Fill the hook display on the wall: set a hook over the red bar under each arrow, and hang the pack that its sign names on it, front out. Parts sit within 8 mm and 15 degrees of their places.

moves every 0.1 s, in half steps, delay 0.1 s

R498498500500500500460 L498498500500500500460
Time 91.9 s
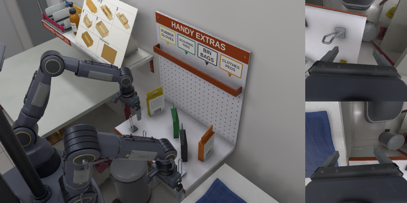C542 R494764415500600500429500571110e438658386 L453764524500600500429500570110e383672509

R489490510500500500460 L505492489500500500460
R478476526498498501460 L517480471500500500460
R463458545495496503500 L518460449498500501500
R449444560495494503460 L506440432497498503500
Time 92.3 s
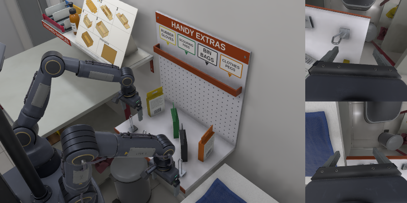C542 R491761418499600499428500570098e437658386 L455761520500600500429500570106e384671507

R440434570495492505460 L480426426495496503460
R440434570495492505470 L450426431495496505462
R439432576495494505500 L427428442493496504500
R440434574495494505500 L415434451492496506500
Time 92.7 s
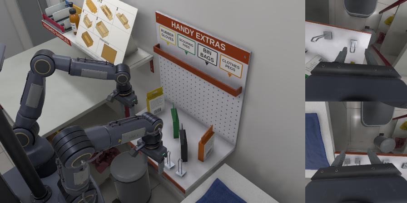C542 R480748433496600495425501566070e433657384 L450747505497600497427500569048e379666501

R440436572494494507500 L408438456492496506500
R440434574494492507500 L404438455492496506500
R444450563495492505500 L414454462492496506500
R454474547495492505500 L433478470494496509500
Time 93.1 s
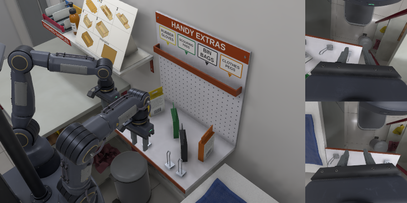C542 R468734449493599490422501562046e436657386 L431734496493599491425501566046e361658499

R473494527497494505500 L461496481494498507500
L483500492
hold
hold
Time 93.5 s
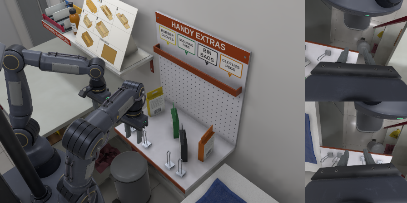C542 R463733454491599488420500559046e439657390 L424733493490599488424500565046e354656498

hold
hold
R498498500
R496498499 L496498499
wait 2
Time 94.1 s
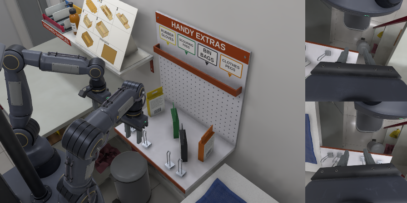C542 R463732453491599488420500559046e439657390 L424733493490599488424500565046e354656498

hold
B501499500
B506493498
B515483496
B525472493
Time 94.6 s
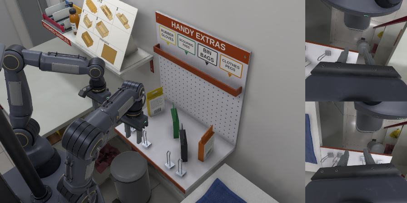C542 R463732453491599488420500560046e440657390 L425732493490599488424500565046e355656498

B533462491
B537457490
B540454490
B539456490
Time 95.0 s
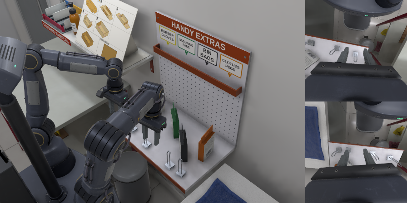C542 R484732450491599488421500561046e458657387 L446733490490599488426500567046e376656497

B535460490
B527469492
B519478494
L492498499 B509490497
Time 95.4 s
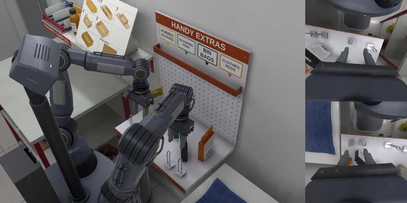C542 R507733445490599488423500564046e479657383 L471733486489599489428500569046e400656495

hold
hold
hold
hold
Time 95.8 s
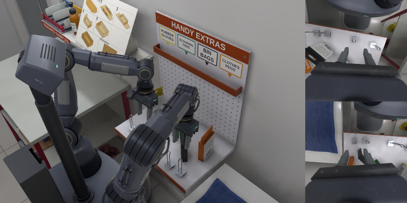C542 R509732444490599488423500564046e482657382 L473732485489599489428500570046e403656495

hold
hold
hold
E506499
E526497
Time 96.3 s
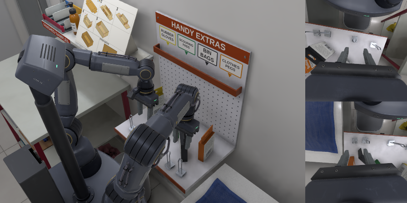C542 R510732444490599488423500564046e482657382 L474732485489599489428500570046e404656495

E557494
E584491
E597490
E586491
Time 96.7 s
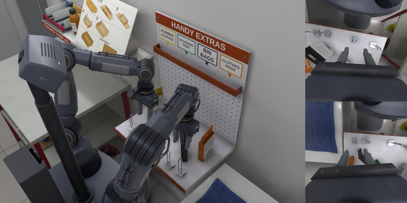C542 R510732444490599488423500564046e482657382 L474733485489599489428500570046e404656495

E556494
hold
hold
hold
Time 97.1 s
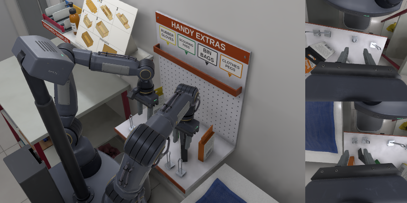C542 R510732444490599488423500564046e482657382 L474733485489599489428500570046e404656495

hold
hold
hold
R498518493500502500500 L498518493500504500500
R495540486 L495540486500508500500
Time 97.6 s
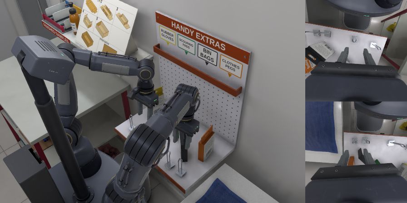C542 R510733444490599488423500564046e482657382 L474733485489599489428500570046e404656495

R496566479500504500500 L495566481500510500500
R494580478500504500500 L493582477500512500500
R492586481500504500500 L490588480
R491584485 L490582487
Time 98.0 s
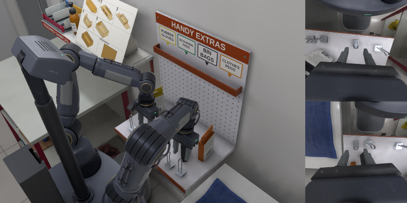C542 R509748440489599488425500566046e483657382 L473748481488599489434500575046e408657495

R489574489 L489574491501500498500
R489562491500500500479 L489562494501500498479
R492550494 L489552494
R494540495 L494540495
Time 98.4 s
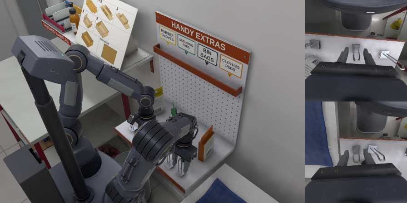C542 R508763438489599488426500567046e488658386 L471763479488599490434500575045e415659495

R495522496 L497522498
hold
hold
R498498499501500498488 L497498500498500499488
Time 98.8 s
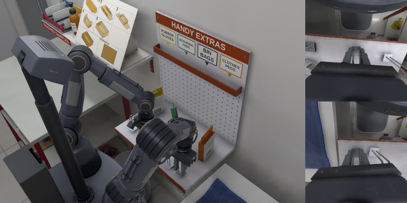C542 R507767437489599488425500567025e490659388 L470767479488599490434500575025e418660495

L498498499
hold
R499498502 L498498499
hold
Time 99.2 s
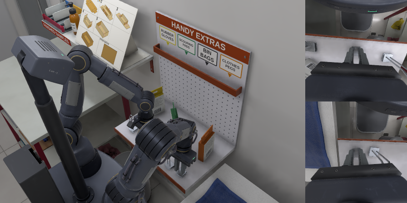C542 R507767437490599489425500567020e490659388 L470767479488599489434500575019e417660495

R497498500
hold
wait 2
R500474500 L499478502501500498500
R506446499502500497500 L502454504504500495500
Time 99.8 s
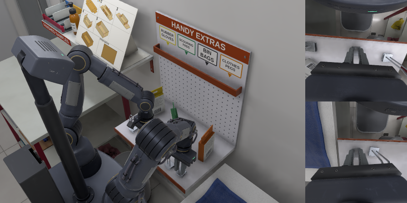C542 R507767437490599489425500567020e490659388 L470767479488599489434500575019e417660495

R522420502510502490500 L510426513510500490500
R539404502515502484500 L522410524516500482500
R550394504517502481500 L533402533520500477500
R555394504519504479500 L536404538521500476500
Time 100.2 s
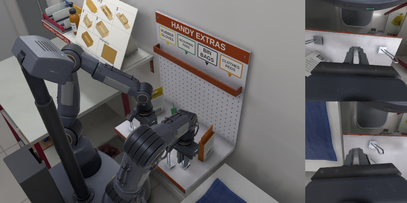C542 R512752437496600495426500567020e480657380 L473753481496600496434500575019e408657494

R556398506520504480500 L538406539522500474500
R557396508522504479500 L539402541524500473500
R553396516524504476500 L538402539525500474500
R549396525525504474500 L537404541525500474500
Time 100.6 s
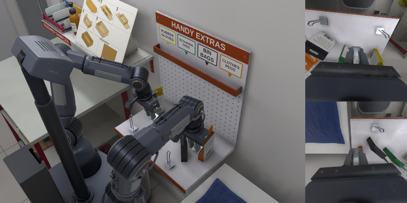C542 R526727439513598512428501570020e470657370 L483730491517598514434500575019e397654492

R545396537526504472500 L538402542524500473500
R539398548528504471500 L539402541525500471500
R532402560528504471500 L541400542525500471500
R524410567528504471500 L541400542525500471500
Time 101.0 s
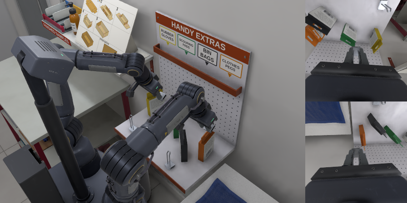C542 R534708446530591527430501572020e468658369 L490713499533590529434500575019e393654491

R518418575528504471500 L540402543525500471500
R514424574529504472500 L538408539524500473500
R508438565524504476500 L530424533520498477500
R506454548518502483500 L523444526515500484500
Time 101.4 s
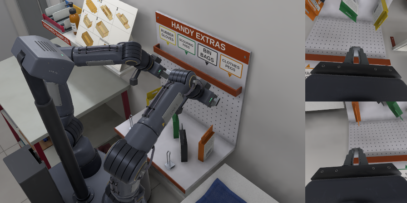C542 R539691461548576543433501574020e470658370 L499692508550575543434500575019e392654491

R502476524509500492500 L511470511507500491500
R499490507
R497498500501500498500
hold
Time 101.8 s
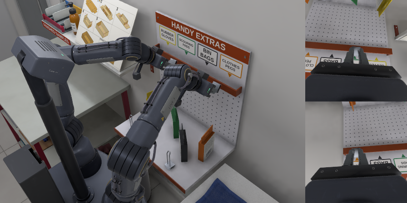C542 R540684468555568548434500575020e472657371 L503685511555568548434500575019e393654490

hold
hold
R497498498
hold
R495498496
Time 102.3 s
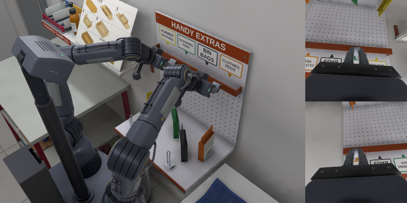C542 R540685468555568549434500575020e472657371 L502685511555568548434500575019e393654490

hold
R497498498
hold
L497498500
R505488506 L507488508
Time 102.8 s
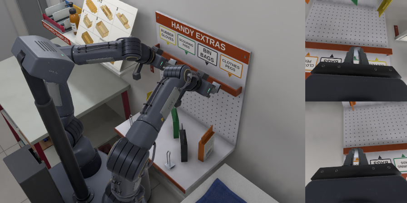C542 R540684468555568549434500575020e472657371 L502685511555568548434500575019e393654490

R523470520501500496500 L523470520504502498500
R540462536502500494500 L540464536505502496500
R552472548505500494500 L552472548506502495500
R545490540506500492500 L545490540508500493500
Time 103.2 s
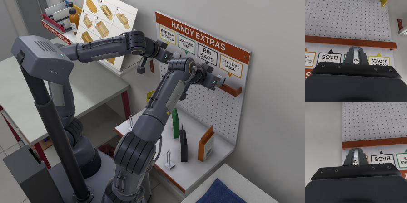C542 R546679473556567549434501575020e476657376 L509679516556566549435499576019e397654490

R524506521505500494500 L524506521505500494500
R504514505505500494500 L505514504504500495500
R492520497 L494520498502500497500
R492518494 L492518497502500497500
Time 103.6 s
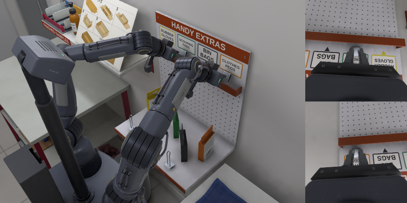C542 R551681477559562551434501575020e480657380 L514681520558563551435499576019e402655491

R494510495501500498500 L492510497
R495504496502500497500 L492504497502500497500
R494502495505500494500 L494502495505500494500
R492502494510500487500 L492502494511500489500
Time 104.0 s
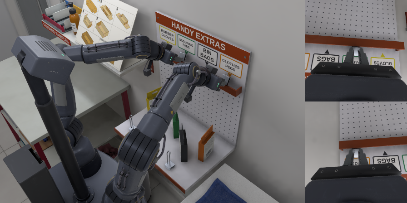C542 R551684476561560553434501575020e477657377 L513684520560560553435499576019e399654490

R492502494519500479500 L491504495517500481500
R492506494522500474500 L491506495522500474500
R494508495524500473500 L494510495524500473500
R495512496521500476500 L494512495521500476500
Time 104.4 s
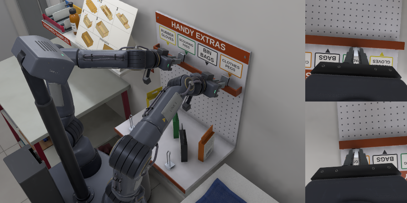C542 R550685476569542559434501575020e473657373 L512685520568543560435499576020e395654489

R494512498517500481500 L495514496515500481500
R493514499512500484500 L495512496513500483500
R494516498512500484500 L494516498514500485500
R495522496514500485500 L496522499514500485500
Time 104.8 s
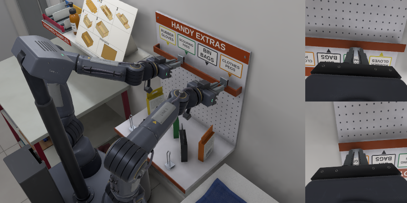C542 R550688475573525563434502575020e470657371 L512688519573525564435499576019e393653488

R496524499513500487500 L497524498510500487500
R496520499 L497522498507500491500
R496514499504500495500 L497516498
hold
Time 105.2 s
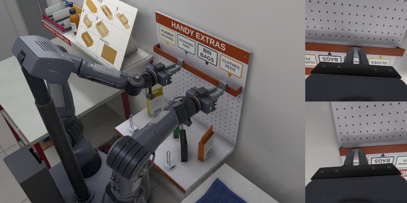C542 R550693476575515565434501575020e472657372 L512693519575514565434499576019e396653487

hold
hold
R497496498500500500527 L496498499500500500527
hold
hold
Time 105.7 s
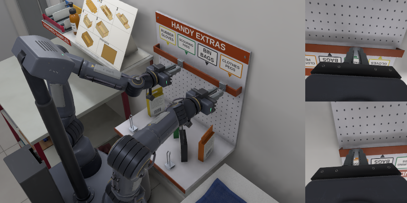C542 R549694476575515565434501575020e472657372 L512694519575515565434499575019e397653487

hold
R497496498
hold
R494498495 L494498495
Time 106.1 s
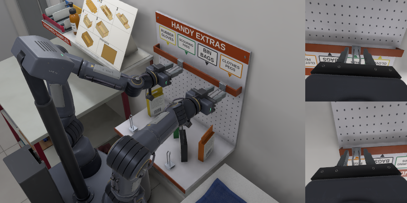C542 R549693475575515565434501575047e472657372 L512694519575515565434499576046e396653487

R478496483 L478496483
R463496469498500503500 L462492468498500503500
R451502459493502509500 L449492458491500508500
R447512457488502516500e424506471 L446496456486500515500
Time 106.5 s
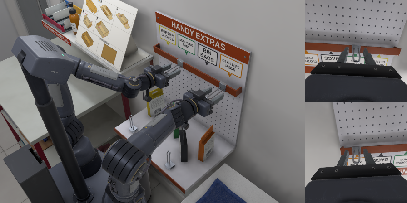C542 R546693472574516565434501575047e467658369 L508693515574516565434499576046e393653488

R455522463485502519500e428504485 L453502463484500518500
R468528476484502521500e461502492 L466508476483500519500
R475532483483502522500e490506487 L472512484481498521500
R472538484480502525500 L470518487479498524500
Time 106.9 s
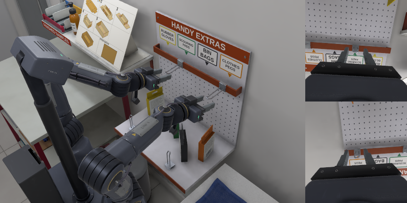C542 R537697464573531561435500576047e455659364 L498693508572531562435499576046e383654489

R466544479478502528500 L463524486476500527500
R459544478477502530500 L457530490475500529500
R454542477477504530500 L455534493475500529500
R452542478477504530500 L454538497475500529500
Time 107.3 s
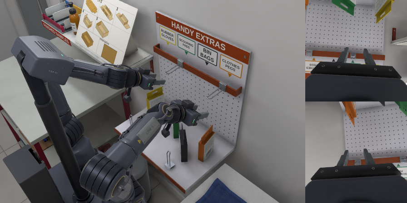C542 R530706460565553554437500577047e456661360 L491698505563554556434499575046e379655491

R447542477477502530500 L451540498474500530500
R444540477477502530500 L450542499475500529500
R444538477478504528500 L452544500475500529500
R439538478477504530500 L448546502474498528500
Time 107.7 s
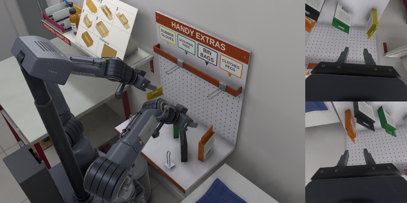C542 R519714456553574542438499579047e459661359 L482707505550575544435499576046e376656493

R436536478478504528500 L449542501474498528500
R433534476477504530500 L446542501475500529500
R433534476477502530500 L449542501475500529500
R432536477477502530500 L448544502475500529500
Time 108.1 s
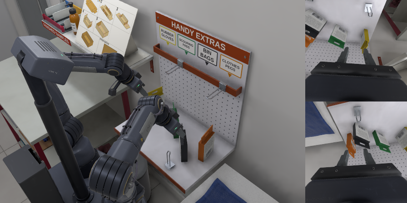C542 R506722451537589527441499581047e462661361 L471716505533590528435500576046e374656493

R439538478479504527500 L449540501475500529500
R452538483484504523500 L447542500475500529500
R472534491489502517500 L453542499476500527500
R488520496493500509500 L463542499482500524500
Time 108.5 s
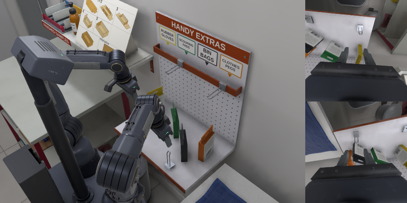C542 R494730447518597513443500582047e465659364 L460725505513599511435500576046e375656494

L476538499487498517500
L488522499
L496506499499500502500
hold
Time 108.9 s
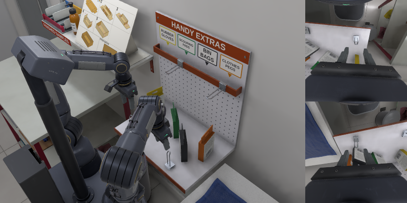C542 R492733446514599509443500582047e467659366 L455733505500600500434500575046e379655494

R498500499
R498502499 L498502499
R502518501 L498518499500498500500
R506538502500498500500 L497538500500496500500
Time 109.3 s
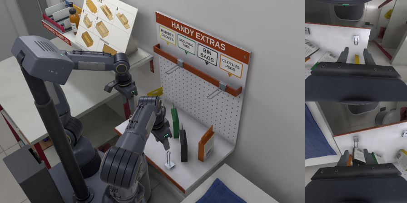C542 R492734446514599510443500582047e467659366 L454734505500600500434500575046e379655494

R509564505500496500500 L497564500500496500500
R512580507 L498582499500496500500
R514588508501498498500 L498588499500496500500e544496496
R512580507 L498582499e548496494
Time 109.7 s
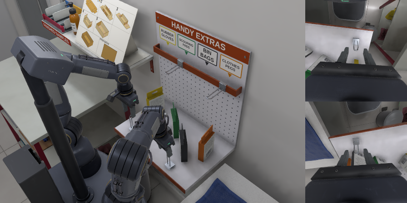C542 R495748448514599510441500581047e472658371 L454748505500600500432500573046e384655494

R508572506 L497574498
R506560505500500500479 L498560499498500499479
R505552504 L498550499
R505538504 L498538499
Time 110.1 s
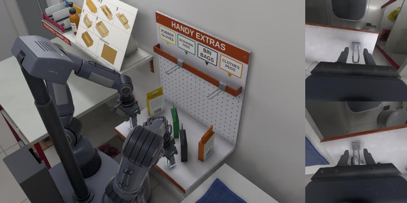C542 R497764449514599510441500581041e483657383 L454764505500600499432500573046e396655494

R502520501 L498522499
hold
hold
R498498499500498500488 L497498498500500500488
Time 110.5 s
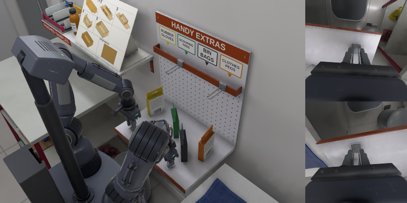C542 R498767449514598510441500581026e485658385 L454767505500600499432500573025e398655494

L498498499
hold
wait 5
R500500500
hold
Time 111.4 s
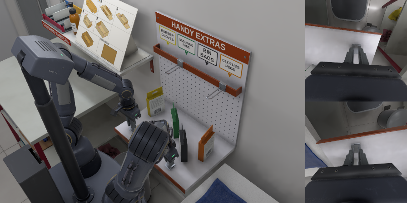C542 R498767449514598510440500580020e485658385 L454767505500600499432500573019e398655494

hold
hold
R498478499501502498500 L500478500503500500500
R496452499 L502454501505500496500
R490422500502500497500 L510426510510500487500
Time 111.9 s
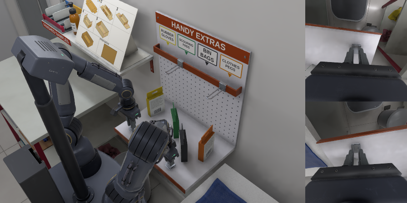C542 R498766450514598510441500581020e484658384 L454766505500600500432500573019e397655494

R490400503504498495500 L521408522516500482500
R496392512506498492500 L531402529520500477500
R504392524510498487500 L536402533521502476500
R516396535515498481500 L536402535524502476500
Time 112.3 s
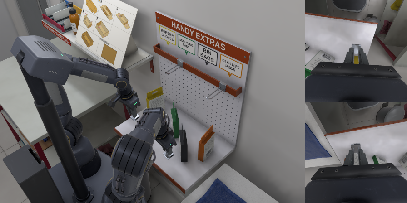C542 R497746451518597513440500580020e473657372 L459748509512599510432500573019e383655493

R524398544518498476500 L539400535525500474500
R532404550524498473500 L539400535525500471500
R534410554525498471500 L539400535525502471500
R536416555523496470500 L536400535525502474500
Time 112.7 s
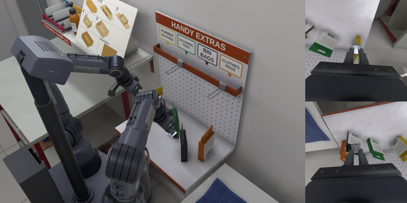C542 R502725460533591526439499579020e470658368 L467727517530591527432501574019e373656494

R537418557523496470500 L537398537525502474500
R537424554523498470500 L539402535524500473500
R537422554524498468500 L539400535525500471500
R537422554526496470500 L539400535526502472500
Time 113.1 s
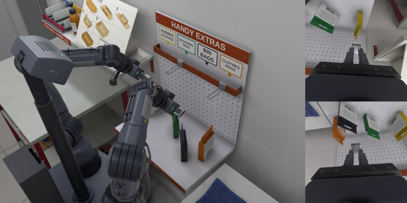C542 R509708471550577541437499578020e471658370 L475706525547578541433501574019e369657494

R537424554525496471500 L536408533525502474500
R538424555523496470500 L531422529520500477500
R535428553523498470500 L523444520515500484500
R528440542520498475500 L510470510
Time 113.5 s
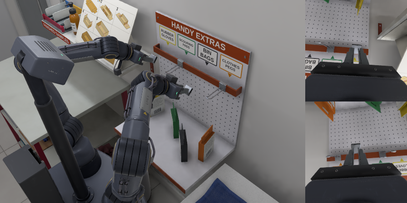C542 R518692483563556554435500576020e474657374 L483687532560560553434500575019e370657494

R518458529515498484500 L502490501502500497500
R509476515507498491500
hold
R498498499501500498500
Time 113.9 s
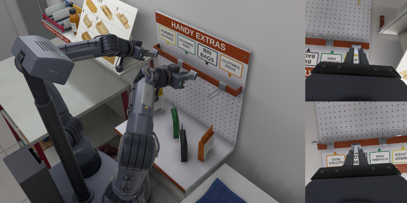C542 R522683490569541560434500575020e477657377 L484684533562556555434500575019e370657494

hold
hold
R514482511 L513482510500500497500
R532466524504500498500 L530466526501498493500
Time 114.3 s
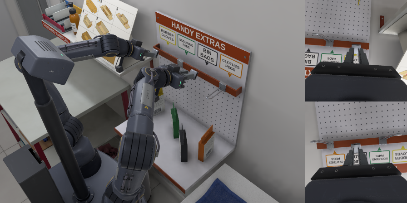C542 R522682490569540560434500575020e477657377 L484684533562556555434500575019e370657494

R548468540505502496500 L547468541502498491500
R553482543506500495500 L553482546503498492500
R537498531505500494500 L537498531505500494500
R513510513505500494500 L516510512505500494500
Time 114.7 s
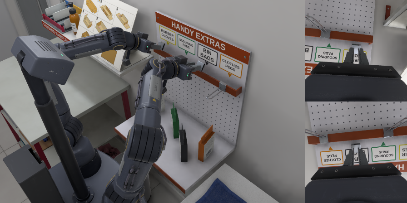C542 R531677498570538561435499576020e483657384 L493678541564553556433503574019e379655493

R496518499 L497518498
R492522494502500497500 L492520494502500497500
R495516494 L494516495
R495508494501500498500 L495508496501500498500
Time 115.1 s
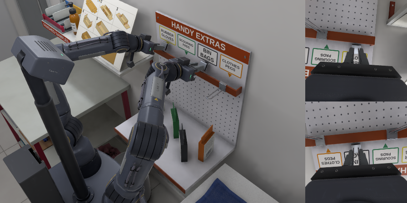C542 R533681499571534562435500576020e484657385 L495682542566549557433503574019e380655493

R495502494505500496500 L494502495504500495500
R493500492509500492500 L492500494509500492500
R493502492513500483500 L492502494515498484500
R492504494518500476500 L492504494520498477500
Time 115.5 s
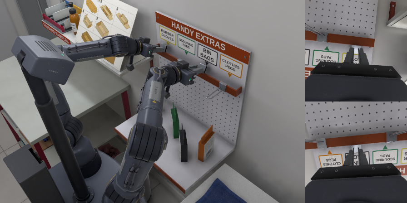C542 R532682498572529563435499576020e483657384 L494683542567545559433503574019e377656493

R492508494522500474500 L492508494522500474500
R492512494524500473500 L492512494522500474500
R494516495524500473500 L494518495522500474500
R494518495522500474500 L495520494521500476500
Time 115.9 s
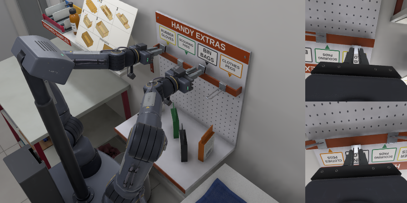C542 R531684498576506565435500576020e483657385 L493685541573523565433503574019e374656494

R495524496519500479500 L496524495519500479500
R496528499515500484500 L498526496515500481500
R496524499511500489500 L498524496510500487500
R497518498 L498518496505500494500
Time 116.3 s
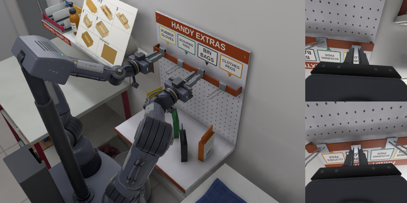C542 R531690497574484565434499575020e490659393 L493691541575501566434503575019e380655493

L498508496
R497500498501500498500
hold
hold
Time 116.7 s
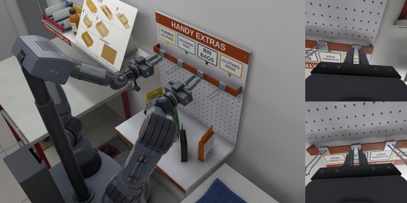C542 R530692497574482564434499575020e491659394 L493693541575499566434503575019e381655493

R498498499500500500527 L497500498500500500527
hold
hold
hold
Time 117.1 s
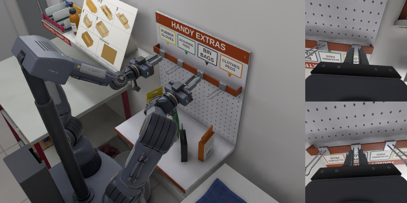C542 R530692497574481564434499575020e491659394 L493693541575498566434503575019e381655493

hold
hold
R495500496 L495498496
R479504481499500502500 L481498483499500502500
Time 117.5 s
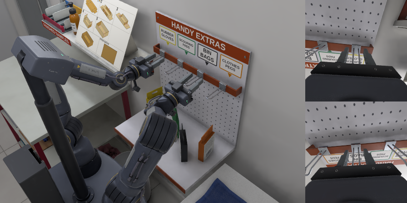C542 R530692497574481564434499575047e491659394 L493693541575499566434503575046e381655493

R463510466496498505500 L463502469498500503500
R456522459489498511500 L451514459490502513500
R464534462478498518500 L451528462484504523500
R480536474473496525500 L467536474480506530500
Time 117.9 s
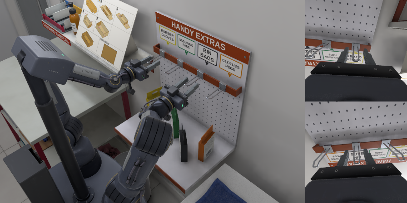C542 R524696491574490566434500575047e484657386 L485695534576507565435503576046e369658494

R494536485471496528508 L480542487478506531508
R503536487471496528500 L488544493477506533500
R502536484471496528500 L488542493477504533500
R502536478471496528500 L486542492477504533500
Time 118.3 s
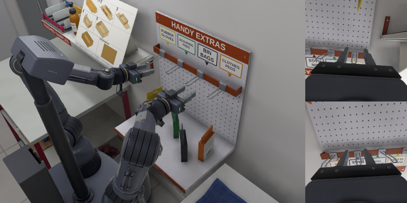C542 R522704487572518567431502573054e477657377 L481704532573534559437500578048e364659495

R502534474471496528500 L485542491477506533500
R506536466471496528500 L485542491477506533500
R505536461471496528500 L485540491477506533500
R505536454471496528500 L483542489477506533500
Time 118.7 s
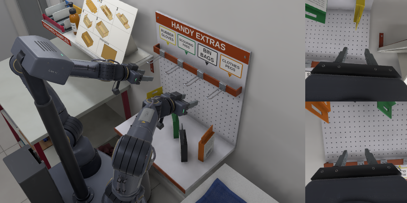C542 R523710482565542564429503570055e474657373 L478712530566556550440499580054e364659495

R508536448471496528500 L483542489477506533500
R508536443471496528500 L483540489477504533500
R509536439471494528500 L483538489477504533500
R509536436471494528500 L483540489478506531500
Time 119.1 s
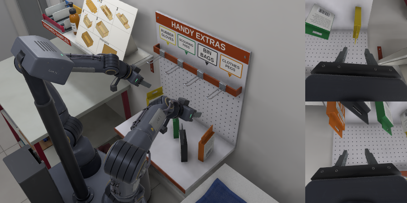C542 R525718472552566554427503568055e470658369 L475721529552577537443499582054e370657494

R509536433470494530500 L485542491478506531500
R507536435471496528500 L489540494482504524500e552490492
R508538441472496526500 L496536499487502517500
R507538455476496522500 L498520499493502509500
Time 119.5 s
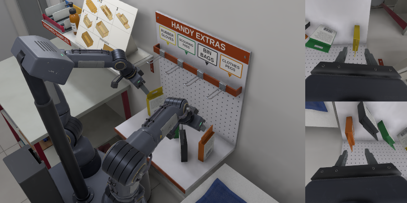C542 R527725458534585539424501565055e469658369 L472730527534591522447500585054e379655493

R506534472482496517500
R503520487
R499506494496500502500
R497500498
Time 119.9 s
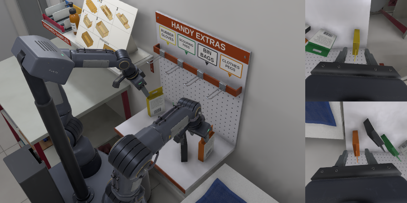C542 R529732452522593529422500562055e473657373 L472732527531593518447500585054e383655493

hold
hold
hold
R504516505 L503516502
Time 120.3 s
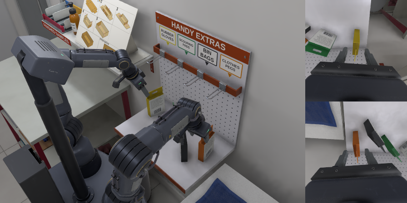C542 R529732452522593528422500563055e473657373 L472732527531593519447500585054e383655493

R507536511500498500500 L509536507502502501500
R513556515 L516558512
R515566519500498500479 L520568513500502500479
R514560518 L519560512
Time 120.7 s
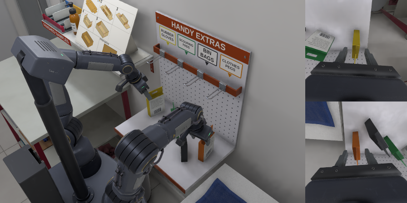C542 R531741455522593528422500562055e477657377 L475741529530593519448500586054e389654493

R509544512 L513542510
R504520505 L505520504
hold
hold
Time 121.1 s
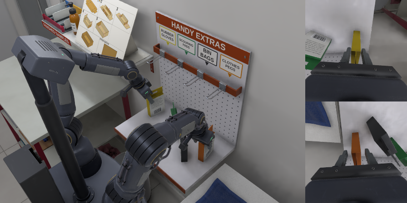C542 R533749457522593528421500562055e483657382 L478749531531593518449500586033e397655494

L498498499500500500491
R497500500500500500480
hold
hold
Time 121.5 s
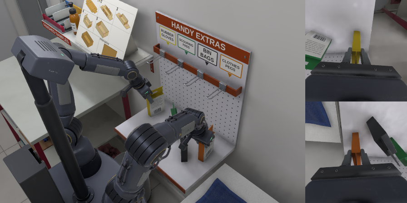C542 R533749457522593528421500562027e483657382 L478749531530593518449500586027e397655494

R498500499
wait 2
R497480498500494500500 L495478496500496500500
R498460496500488500500 L493454492500490500500
R499448494501478498500 L489434481501478498500
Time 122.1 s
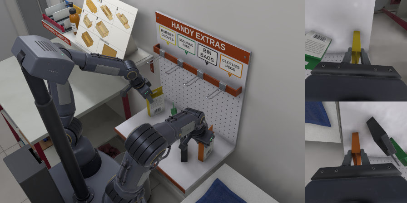C542 R533748457521594528420500561027e482657382 L478748530530594519448500585026e396655493

R499448492500468500500 L484426475501468498500
R500450490500462500500 L484424472500464500500
R499454492500460500500 L485428473500462500500
R501458493500462500500 L487436475500462500500
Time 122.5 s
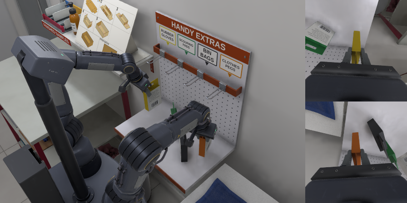C542 R533737455515593532410500543027e479657378 L475733526526593525432500573026e388654491

R501456493501460498500 L488440476500462500500
R501456493501462498500 L490450480500464500500
R501456493500462500500 L493454482500462500500
R501458496500462500500 L497462485500464500500
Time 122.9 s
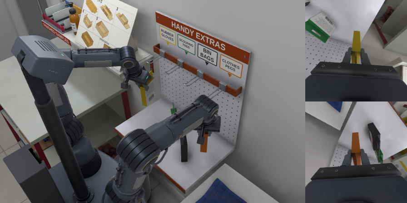C542 R534727454505593536401500512027e478657378 L473719521517593531413500549026e387653488

R501458496500462500500 L500466487500464500500
R499458494500462500500 L500472490500464500500
R500458497500462500500 L502478491500462500500
R500456497500462500500 L503480492501462498500
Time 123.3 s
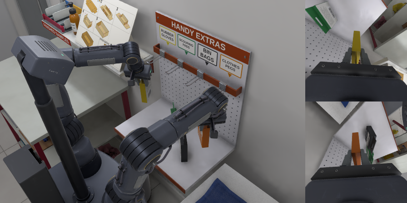C542 R534720453495593535401500487027e480657379 L473713519509593534404500527026e390653486

R500456497500462500500 L506484495501464498500
R498456499500462500500 L505484496500464500500e540500475
R500458500500462500500 L504484498500462500500
R502458504500462500500 L505484496500462500500
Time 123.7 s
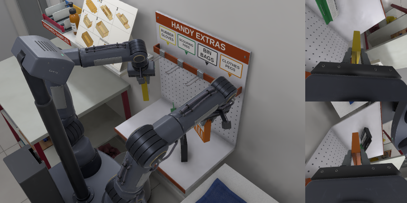C542 R535711453486593532408500460027e484658382 L475710518500593536400500499026e398653482

R505458506501462498500 L506484499500462500500
R510466513501470498500 L504484501500464500500
R515476517500480500500 L503486500500464500500
R510486513500490500500 L504486501500464500500
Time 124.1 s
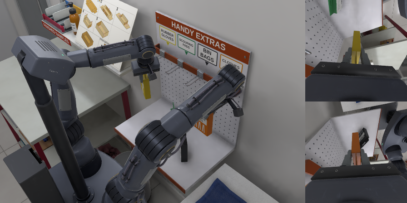C542 R537703454478593528422500438027e490659387 L476707517490593534404500472026e406654478

L506484502500464500500
L505482504501464498500
L508482506501464498500
L515486514500470500500
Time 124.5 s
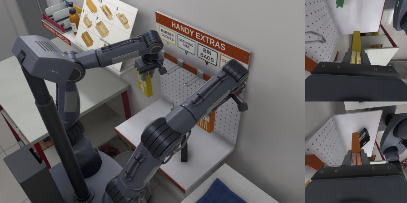C542 R538701456477594527425500434027e493660390 L478704518481593531415500448026e414656476

L518490519500480500500
L510494513500490500500
L502496504
hold
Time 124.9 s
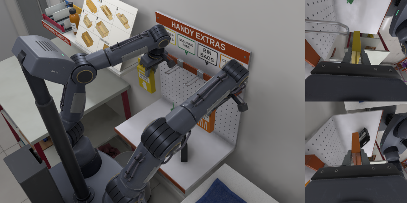C542 R538701456477593527425500434027e493660390 L482701521476593527425500434026e423659477

hold
hold
hold
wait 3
R505498509 L505498509
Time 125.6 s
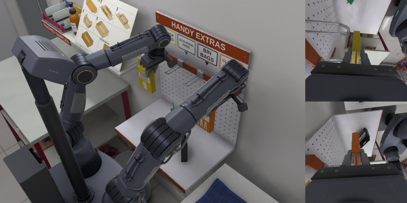C542 R538701456477593527425500434027e493660390 L482701521477593527424500434026e423659477

R515500519 L515500519
R523504526 L523504526
R525504527 L526506525
R528502526 L528504526
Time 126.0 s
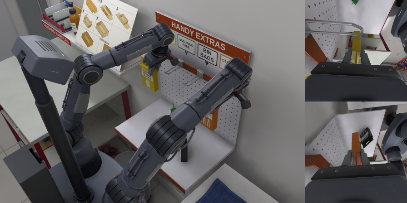C542 R543702460477594527425500434027e496662394 L486702525477593527425500434026e427661478

R529500528 L529502528500500500500
R526500525 L526500525
R521500522 L521500522
R510500513 L510502513
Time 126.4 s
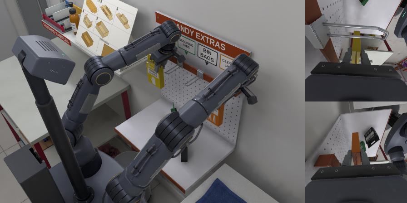C542 R549703465477593527425500434027e503665400 L492703530476593527425499434026e436666482

R504502505 L502502504
L497500500
L497500500
hold
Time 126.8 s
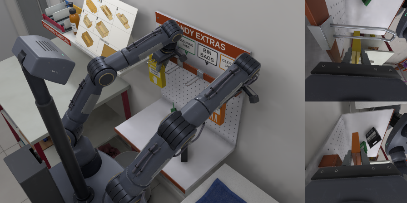C542 R550703467477593527425500434027e504667403 L494703531476593527425500434026e438668484

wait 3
L496498499
hold
hold
L496498499
hold
hold
R497498500500500500522 L497498500500500500522
hold
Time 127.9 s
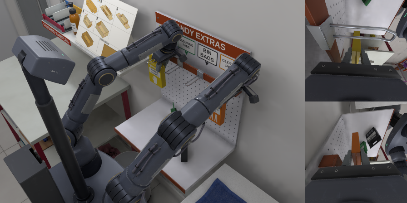C542 R550703467477593527425500434027e504667403 L493703531476593527425500434026e438668484

hold
R496498499 L496500499
hold
hold
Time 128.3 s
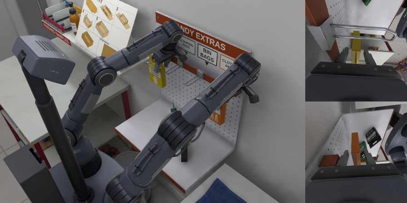C542 R550703467477593527425500434048e504667403 L493703531476593527425500434048e438668484

R498494499502500497500 L498494499502500497500
R501486496509500492500 L500484497509500492500
R502474491515500484500 L502472491516500482500
R504462488521500476500 L504462488522500474500
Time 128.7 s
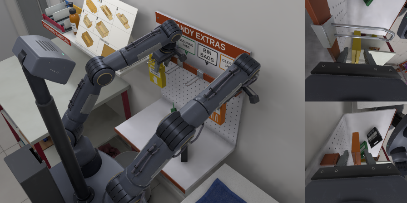C542 R551702466480593531425506435049e503666401 L494701531480593531425505434048e437667483

R507454488526500470500 L507456485526500470500
R507452488526500470500 L507454485526500470500
R503462477521502476500 L490462467521504476506
R491480460513508487500 L461480442514510485500
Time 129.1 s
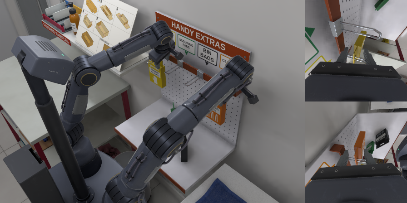C542 R553692463499588547429532438049e494661391 L496692527499588547428532438048e426660475

R480506441503518502500 L441500419505514496500
R470534431493524515500 L433516407499518507500
R468558427487526523500 L448536407495522514500
R467566429488526526500 L471554407491526518500
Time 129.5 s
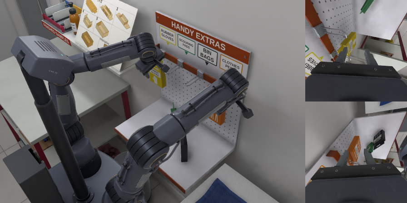C542 R548698449501589546418527450049e482658380 L483695508505587549420533449054e403653469

R467568429488528526500 L499566413491530521500
R467564429486526525500 L528572428491530521500
R469558436487524523500 L551578444490530520500
R475546450491518518500 L567578459490528520500
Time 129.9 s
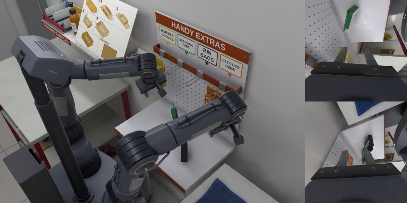C542 R542711436494592539407509464049e477657376 L487708493502590544409519465054e405654466

R483530469493512512500 L576578468491528518500
R493512487 L576578470492528517500
L564574479492524514500
L543562490494518511500
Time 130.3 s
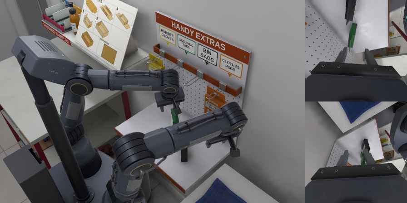C542 R540716430490593536404501471049e475657375 L503725486498592538402504483054e424660462

R494496501 L522542497495512506500
L506518499
L500502500500502500500
hold
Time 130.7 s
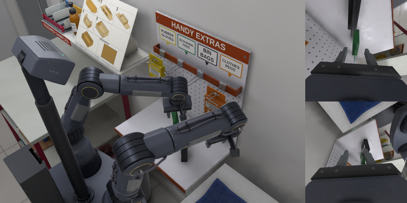C542 R540716430490593536405501470049e475657375 L507733485496593536400500490054e432664462

hold
L495514509
L493534515498502499500
L493554522
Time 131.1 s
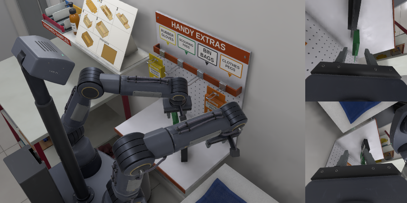C542 R540716430490593536405501470049e475657375 L507735486496593536400500490054e433664462

L495564526500502500479
L494558524
R497498500 L495542516
L497520508
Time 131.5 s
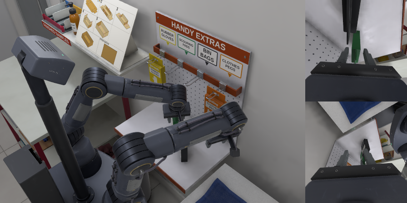C542 R540716430490593536405501470049e475657375 L507747491496593536400499492039e435665464

hold
L497498500
L497498500501500498491
hold
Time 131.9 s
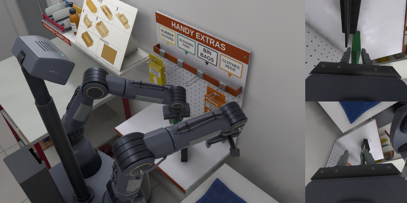C542 R540716430490593536405501470049e475657375 L507749492497593536400500492028e436666464

hold
hold
L494480501500506500500
L492464501500512500500
L487460500498522499500
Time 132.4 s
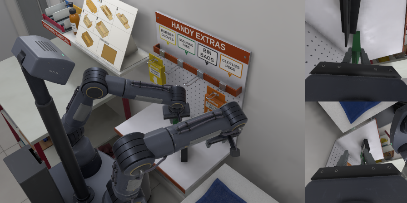C542 R540716430490593536405501470049e475657375 L507748492497593536400500493026e435665464

L482468501500532500500
L479472504500538500500
L480476503500538500500
L479476504500538500500
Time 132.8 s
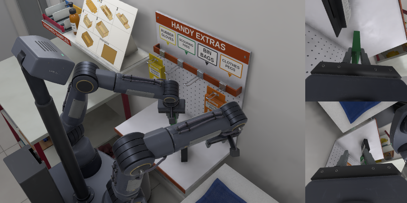C542 R540716430490593536405501470049e475657375 L504741492505593536401500514026e427660467

L479476504500538500500
L481476505500538500500
L481474505500538500500
L481476505500538500500
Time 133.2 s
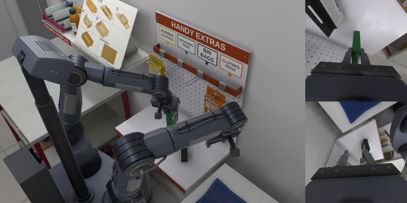C542 R540716430490593536405501470049e475657375 L500736493515593533409500541026e417656473

L481476508500538500500
L483476509500538500500
L483476509500538500500
L481476508500538500500
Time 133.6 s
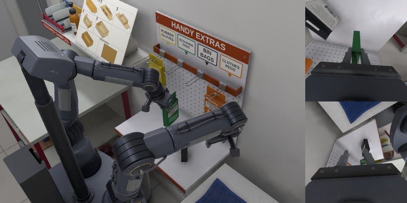C542 R540716430490593536405501470049e475657375 L496730495524593526427500568026e406654481

L483476509500538500500
L484476508500538500500
L485476509500536500500
L484476511500536500500
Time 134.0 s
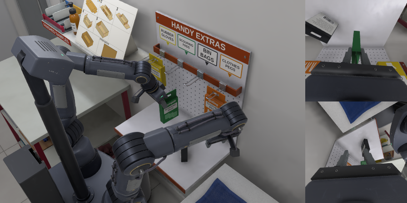C542 R540716430490593536405501470049e475657375 L494726497530593520446500584026e400653486

L484474511500538500500
L485476509500538500500
L487476510500538500500
L489476511500538500500
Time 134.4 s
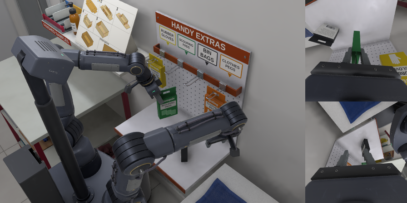C542 R540716430490593536405501470049e475657375 L491721499534593511470500595026e394654490

L489476511500538500500
L489476511500538500500
L489476511500538500500
L491476511500538500500
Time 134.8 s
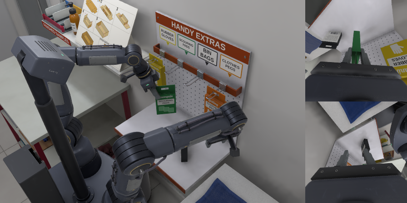C542 R540716430490593536405501470049e475657375 L489717501536593501498500600026e391654493

L491476508500538500500
L493476509500538500500
L491476511501538498500
L494478511501538498500
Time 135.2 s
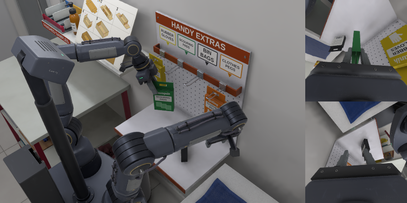C542 R540716430490593536405501470049e475657375 L488711504534593490526500597026e391655495

L494476511500538500500
L495476509500538500500
L495476509500538500500
L497476510500538500500
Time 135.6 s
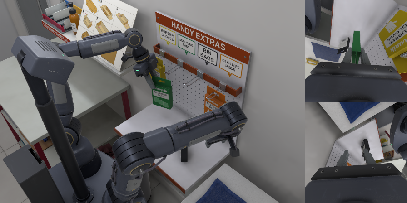C542 R540716430490593536405501470049e475657375 L487707506531593481551500586026e393656497

L503476512500538500500e536506505
L512480517500530500500
L517484518500520500500
L510490513500510500500
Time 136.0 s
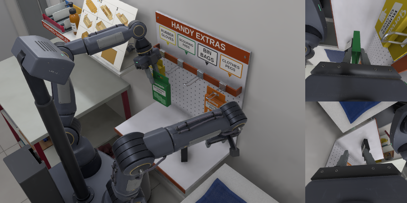C542 R540716430490593536405501470049e475657375 L488702509525593474572500569026e400657499

hold
hold
L497498500501500498500
hold
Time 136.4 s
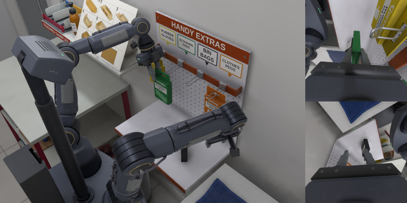C542 R540716430490593536405501470049e475657375 L490701510523593473575500566026e403658499

L499500502
L507500508
L518502516
L524504521
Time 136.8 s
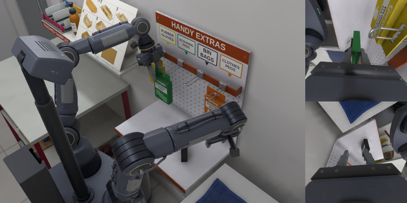C542 R540716430490593536405501470049e475657375 L491701511524593473575500566026e404658500

L527506524
L528504526
L529502528
L527500524
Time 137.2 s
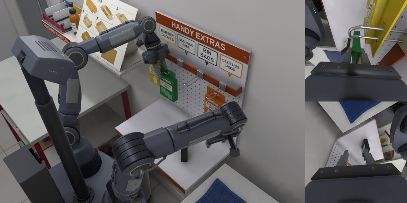C542 R540716430490593536405501470049e475657375 L497702517524593473575500566026e412660502

L523500520
L513502513
L504502505
hold
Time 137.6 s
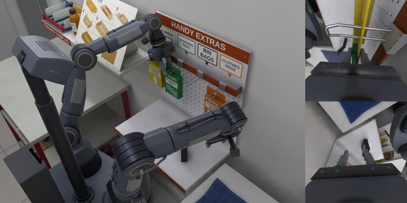C542 R540716430490593536405501470049e475657375 L502703521524593473575500566026e419664504

L497500500
hold
hold
L497498500502500501522
hold
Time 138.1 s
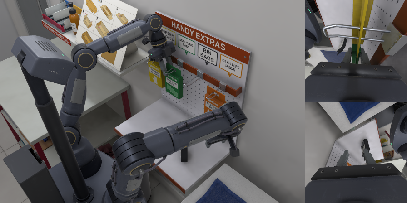C542 R540716430490593536405501470049e475657375 L502703521524593473575500566026e419664504

hold
hold
hold
hold
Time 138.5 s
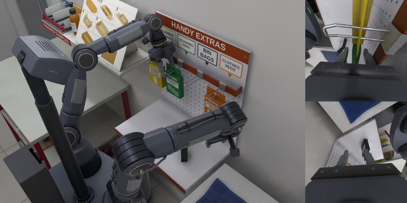C542 R540716430490593536405501470049e475657375 L502703521523594474575500566048e419664504

L496498499501500498500
L494492501505498494500
L492482504510498487500
L489470507517500481500
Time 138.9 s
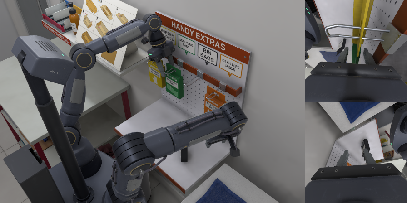C542 R540716430490593536405501470049e475657375 L502702521526594476575496567048e417663504

L487462510522500474500
L486456512524500473500
L485458509524498473500
L484466498520490475500
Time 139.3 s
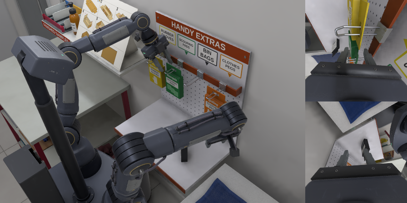C542 R540716430490593536405501470049e475657375 L500694524543590491572473564048e406658500

L479474484513482480506
L475488470504472488500
L474500462498464493500
L473508456494462495500
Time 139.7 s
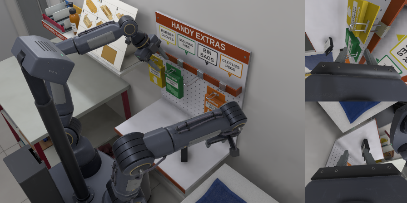C542 R540716430490593536405501470049e475657375 L496690520554584505557459572054e391655496

L473510454491462495500
L474510455490462497500
L476510456491462498500
L479512456491462498500
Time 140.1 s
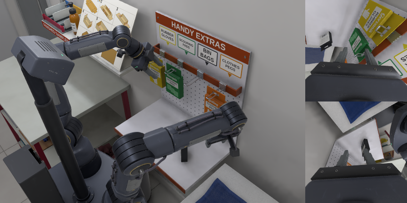C542 R540716430490593536405501470049e475657375 L491693510553583515533463587054e383655493

L484514455491462495500
L490516457491462495500
L495518458491462498500
L500520457491460498500
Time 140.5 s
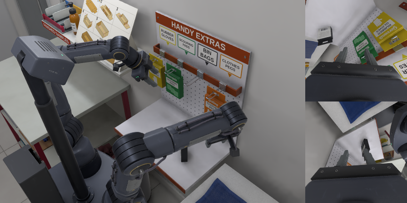C542 R540716430490593536405501470049e475657375 L489696502550583525507468594054e381655492

L506520459490462497500
L511522460490462497500
L516526459490462497500
L518526461491462495500
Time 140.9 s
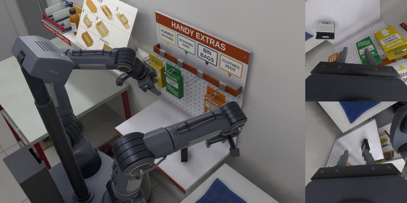C542 R540716430490593536405501470049e475657375 L491701493543584532480474595054e387654489

L519526459491462495500
L519526459492462497500
L521526460491462498500e550500458
L521526460491464495500
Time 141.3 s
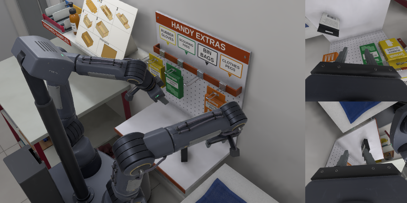C542 R540716430490593536405501470049e475657375 L495707484535585538454481587054e398653483

L520526457491462495500
L519526459491462495500
L519526459491462498500
L519526459492462497500
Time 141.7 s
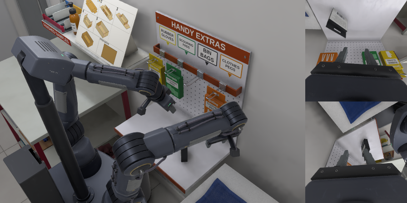C542 R540716430490593536405501470049e475657375 L500712476526587541431487571054e408654474

L519526459491462495500
L517526458491462495500
L519526459492462497500
L519526459492464497500
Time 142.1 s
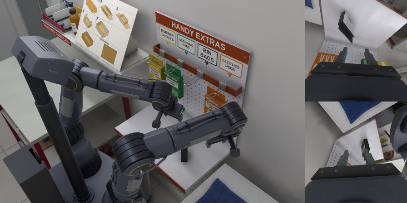C542 R540716430490593536405501470049e475657375 L505718467517589542414493550054e419658466

L520528457492462497500
L517526458492462497500
L519526459492464497500
L519528459491462495500
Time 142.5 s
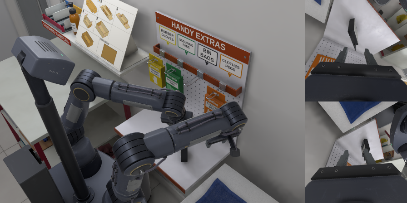C542 R540716430490593536405501470049e475657375 L510724458507591540403497524054e429663458

L518530463492464497500
L512532474495470496500
L507532488497478498500
L500518497497488498500
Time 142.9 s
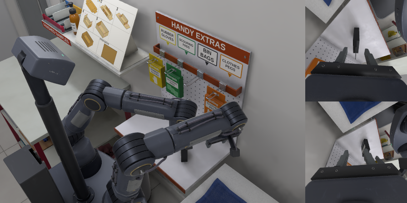C542 R540716430490593536405501470049e475657375 L514731451500593537400499500054e438670452

L497504500
L497498500
hold
L497502500
L497516508500502500500
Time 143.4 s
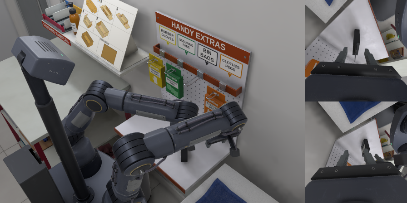C542 R540716430490593536405501470049e475657375 L514733451499593536400500497054e439671452

L493532515
L493552525500502500500
L494566528500502500479
L496560525
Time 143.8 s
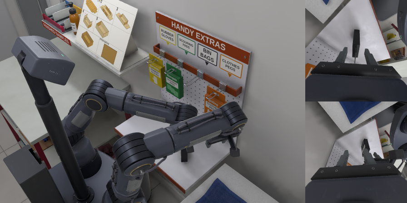C542 R540716430490593536405501470049e475657375 L513739454499593536400500498054e439671453

L497544518
L497522510
hold
hold
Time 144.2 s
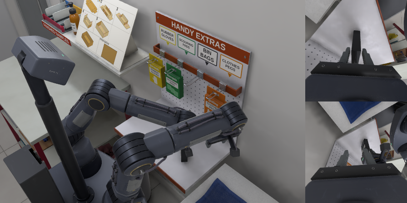C542 R540716430490593536405501470049e475657375 L513749458499593536400500499032e441672454

L497498498500500500492
hold
hold
L497498500
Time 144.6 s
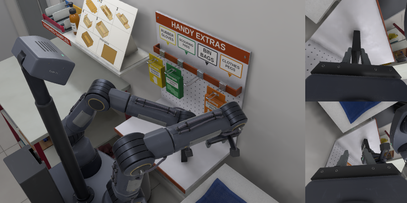C542 R540716430490593536405501470049e475657375 L513749458499593536400499499027e441672454

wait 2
L496480502498506499500
L493462502500512500500
L489458507501524498500
L487466507501534498500
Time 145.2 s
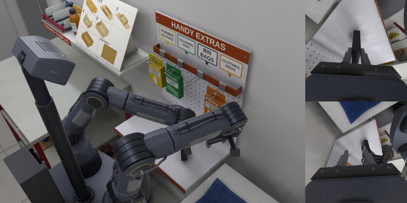C542 R540716430490593536405501470049e475657375 L513745458501593536400500503027e439670455

L485470509500538500500
L487472510500540500500
L487474513500540500500
L486474515500538500500
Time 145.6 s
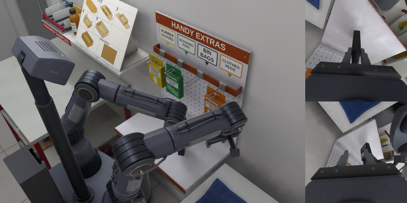C542 R540716430490593536405501470049e475657375 L511739460511593534404500529027e431664460

L486474515500538500500
L487474513500538500500
L487474513500540500500
L488474516500540500500
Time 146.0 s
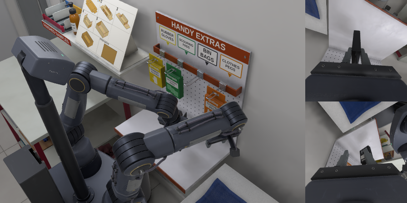C542 R540716430490593536405501470049e475657375 L509734463520593530416500555027e424660466

L488474516500538500500
L488474516500538500500
L489474517500538500500
L489474517500538500500
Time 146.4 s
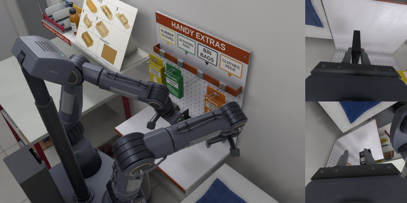C542 R540716430490593536405501470049e475657375 L507728466528593522439500579027e416656476

L491474518500538500500
L491472518500540500500
L491474518500540500500
L491474518501540498500
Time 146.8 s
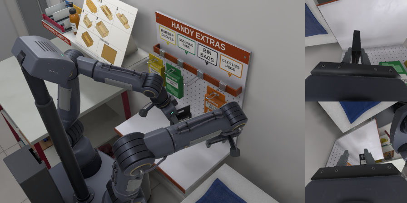C542 R540716430490593536405501470049e475657375 L505724470533593514460500592027e412655482

L493474519501540498500
L495474519500538500500
L495474519500538500500
L495474519500540500500
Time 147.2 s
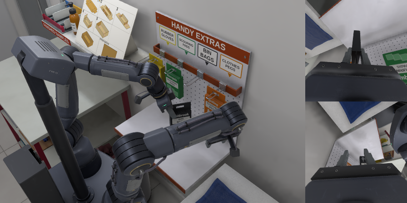C542 R540716430490593536405501470049e475657375 L505718474536593503492500600027e407655489

L495474519500540500500
L498474519500540500500
L498474519501540498500
L498474519501538498500
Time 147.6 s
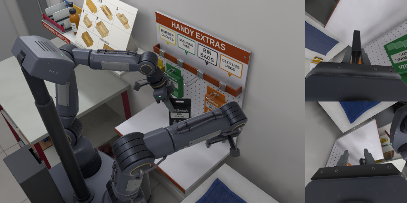C542 R540716430490593536405501470049e475657375 L504713478535593494517500598027e406656493

L499474517500538500500
L501474518500540500500
L501476518500540500500
L502474517500538500500
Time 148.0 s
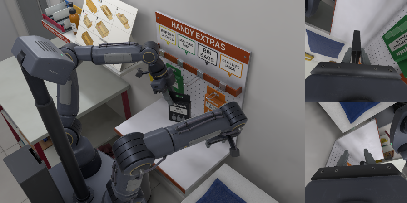C542 R540716430490593536405501470049e475657375 L505708482532593484545500589027e408658497

L504474518500540500500
L507474521500538500500
L514480524500530500500
L518484522501522498500
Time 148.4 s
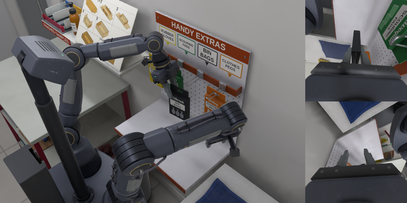C542 R540716430490593536405501470049e475657375 L506703486526594476568500573027e414660501

L512490514
L502494507
L497498500500500500500
hold
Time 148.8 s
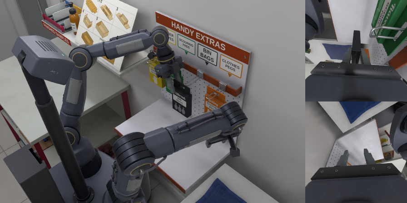C542 R540716430490593536405501470049e475657375 L509701489524594474575500566027e419663502

L500498500
L509498507498502499500
L519500515497502498500
L524504521
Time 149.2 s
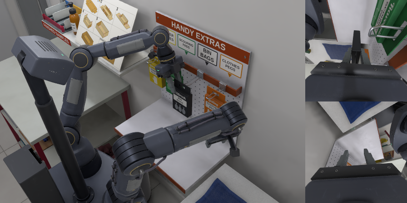C542 R540716430490593536405501470049e475657375 L510701489523593473576500565027e420663502

L524506524
L528504526
L531500529
L528500526
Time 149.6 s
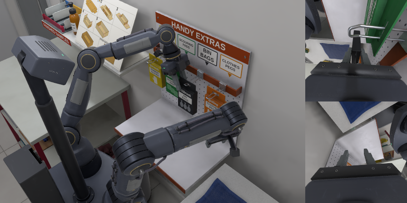C542 R540716430490593536405501470049e475657375 L516702494524593472576500565027e427667503

L521500522
L510502513
L505502506
L499500502
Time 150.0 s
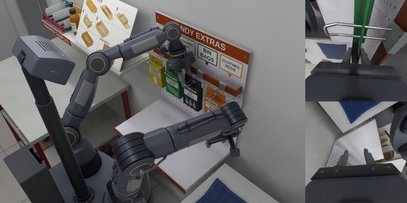C542 R540716430490593536405501470049e475657375 L522703499524593472576500565027e433671504

hold
hold
L497498500500500500521
hold
hold
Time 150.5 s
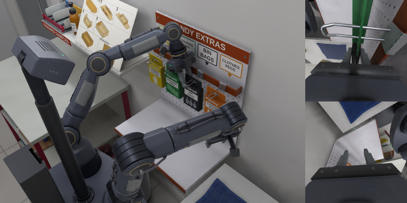C542 R540716430490593536405501470049e475657375 L522703499524593472576500565027e434672504

hold
hold
hold
L494494501504500495500
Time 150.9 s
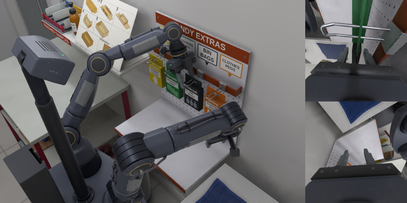C542 R540716430490593536405501470049e475657375 L522703499524593472576500565048e434671504

L492486504507500491500
L489474507513500483500
L487466510521500476500
L486456512525500471500
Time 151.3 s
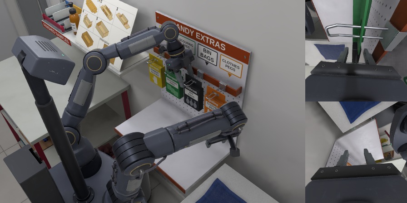C542 R540716430490593536405501470049e475657375 L521701500530593477576492565048e429668503

L486454512525500471500
L474454500521496476500
L454454477511490486500
L441472455497482498500
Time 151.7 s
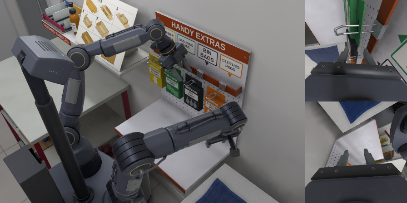C542 R540716430490593536405501470049e475657375 L518692502547588493571467562048e415661501

L443508446485476509500
L447542444479474514500
L453566446477474517500
L458580450475474516500
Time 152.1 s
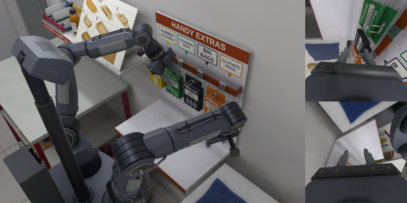C542 R540716430490593536405501470049e475657375 L507692491546589494561474575048e403657497

L462592451475474516500
L467586457479476514500
L474566468486482512500
L483544479489488507500
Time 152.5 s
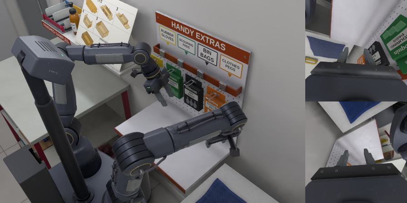C542 R540716430490593536405501470049e475657375 L500710481537592486548494588048e400656497

L492518491
hold
hold
hold
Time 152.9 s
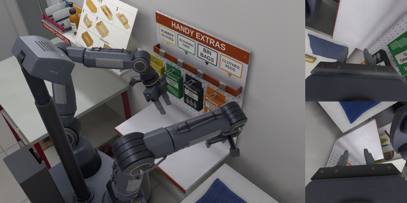C542 R540716430490593536405501470049e475657375 L498716479535592484543499590048e399656497

hold
L498498499
hold
L498498499
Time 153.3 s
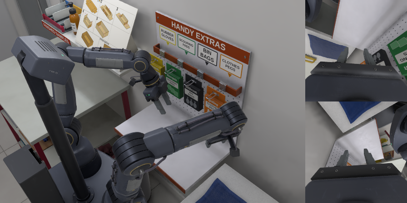C542 R540716430490593536405501470049e475657375 L498716479535592484543499590048e399656497

hold
hold
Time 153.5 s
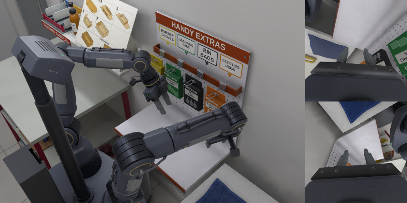C542 R540716430490593536405501470049e475657375 L498716478535592484543499590048e399656497

L497498500
done
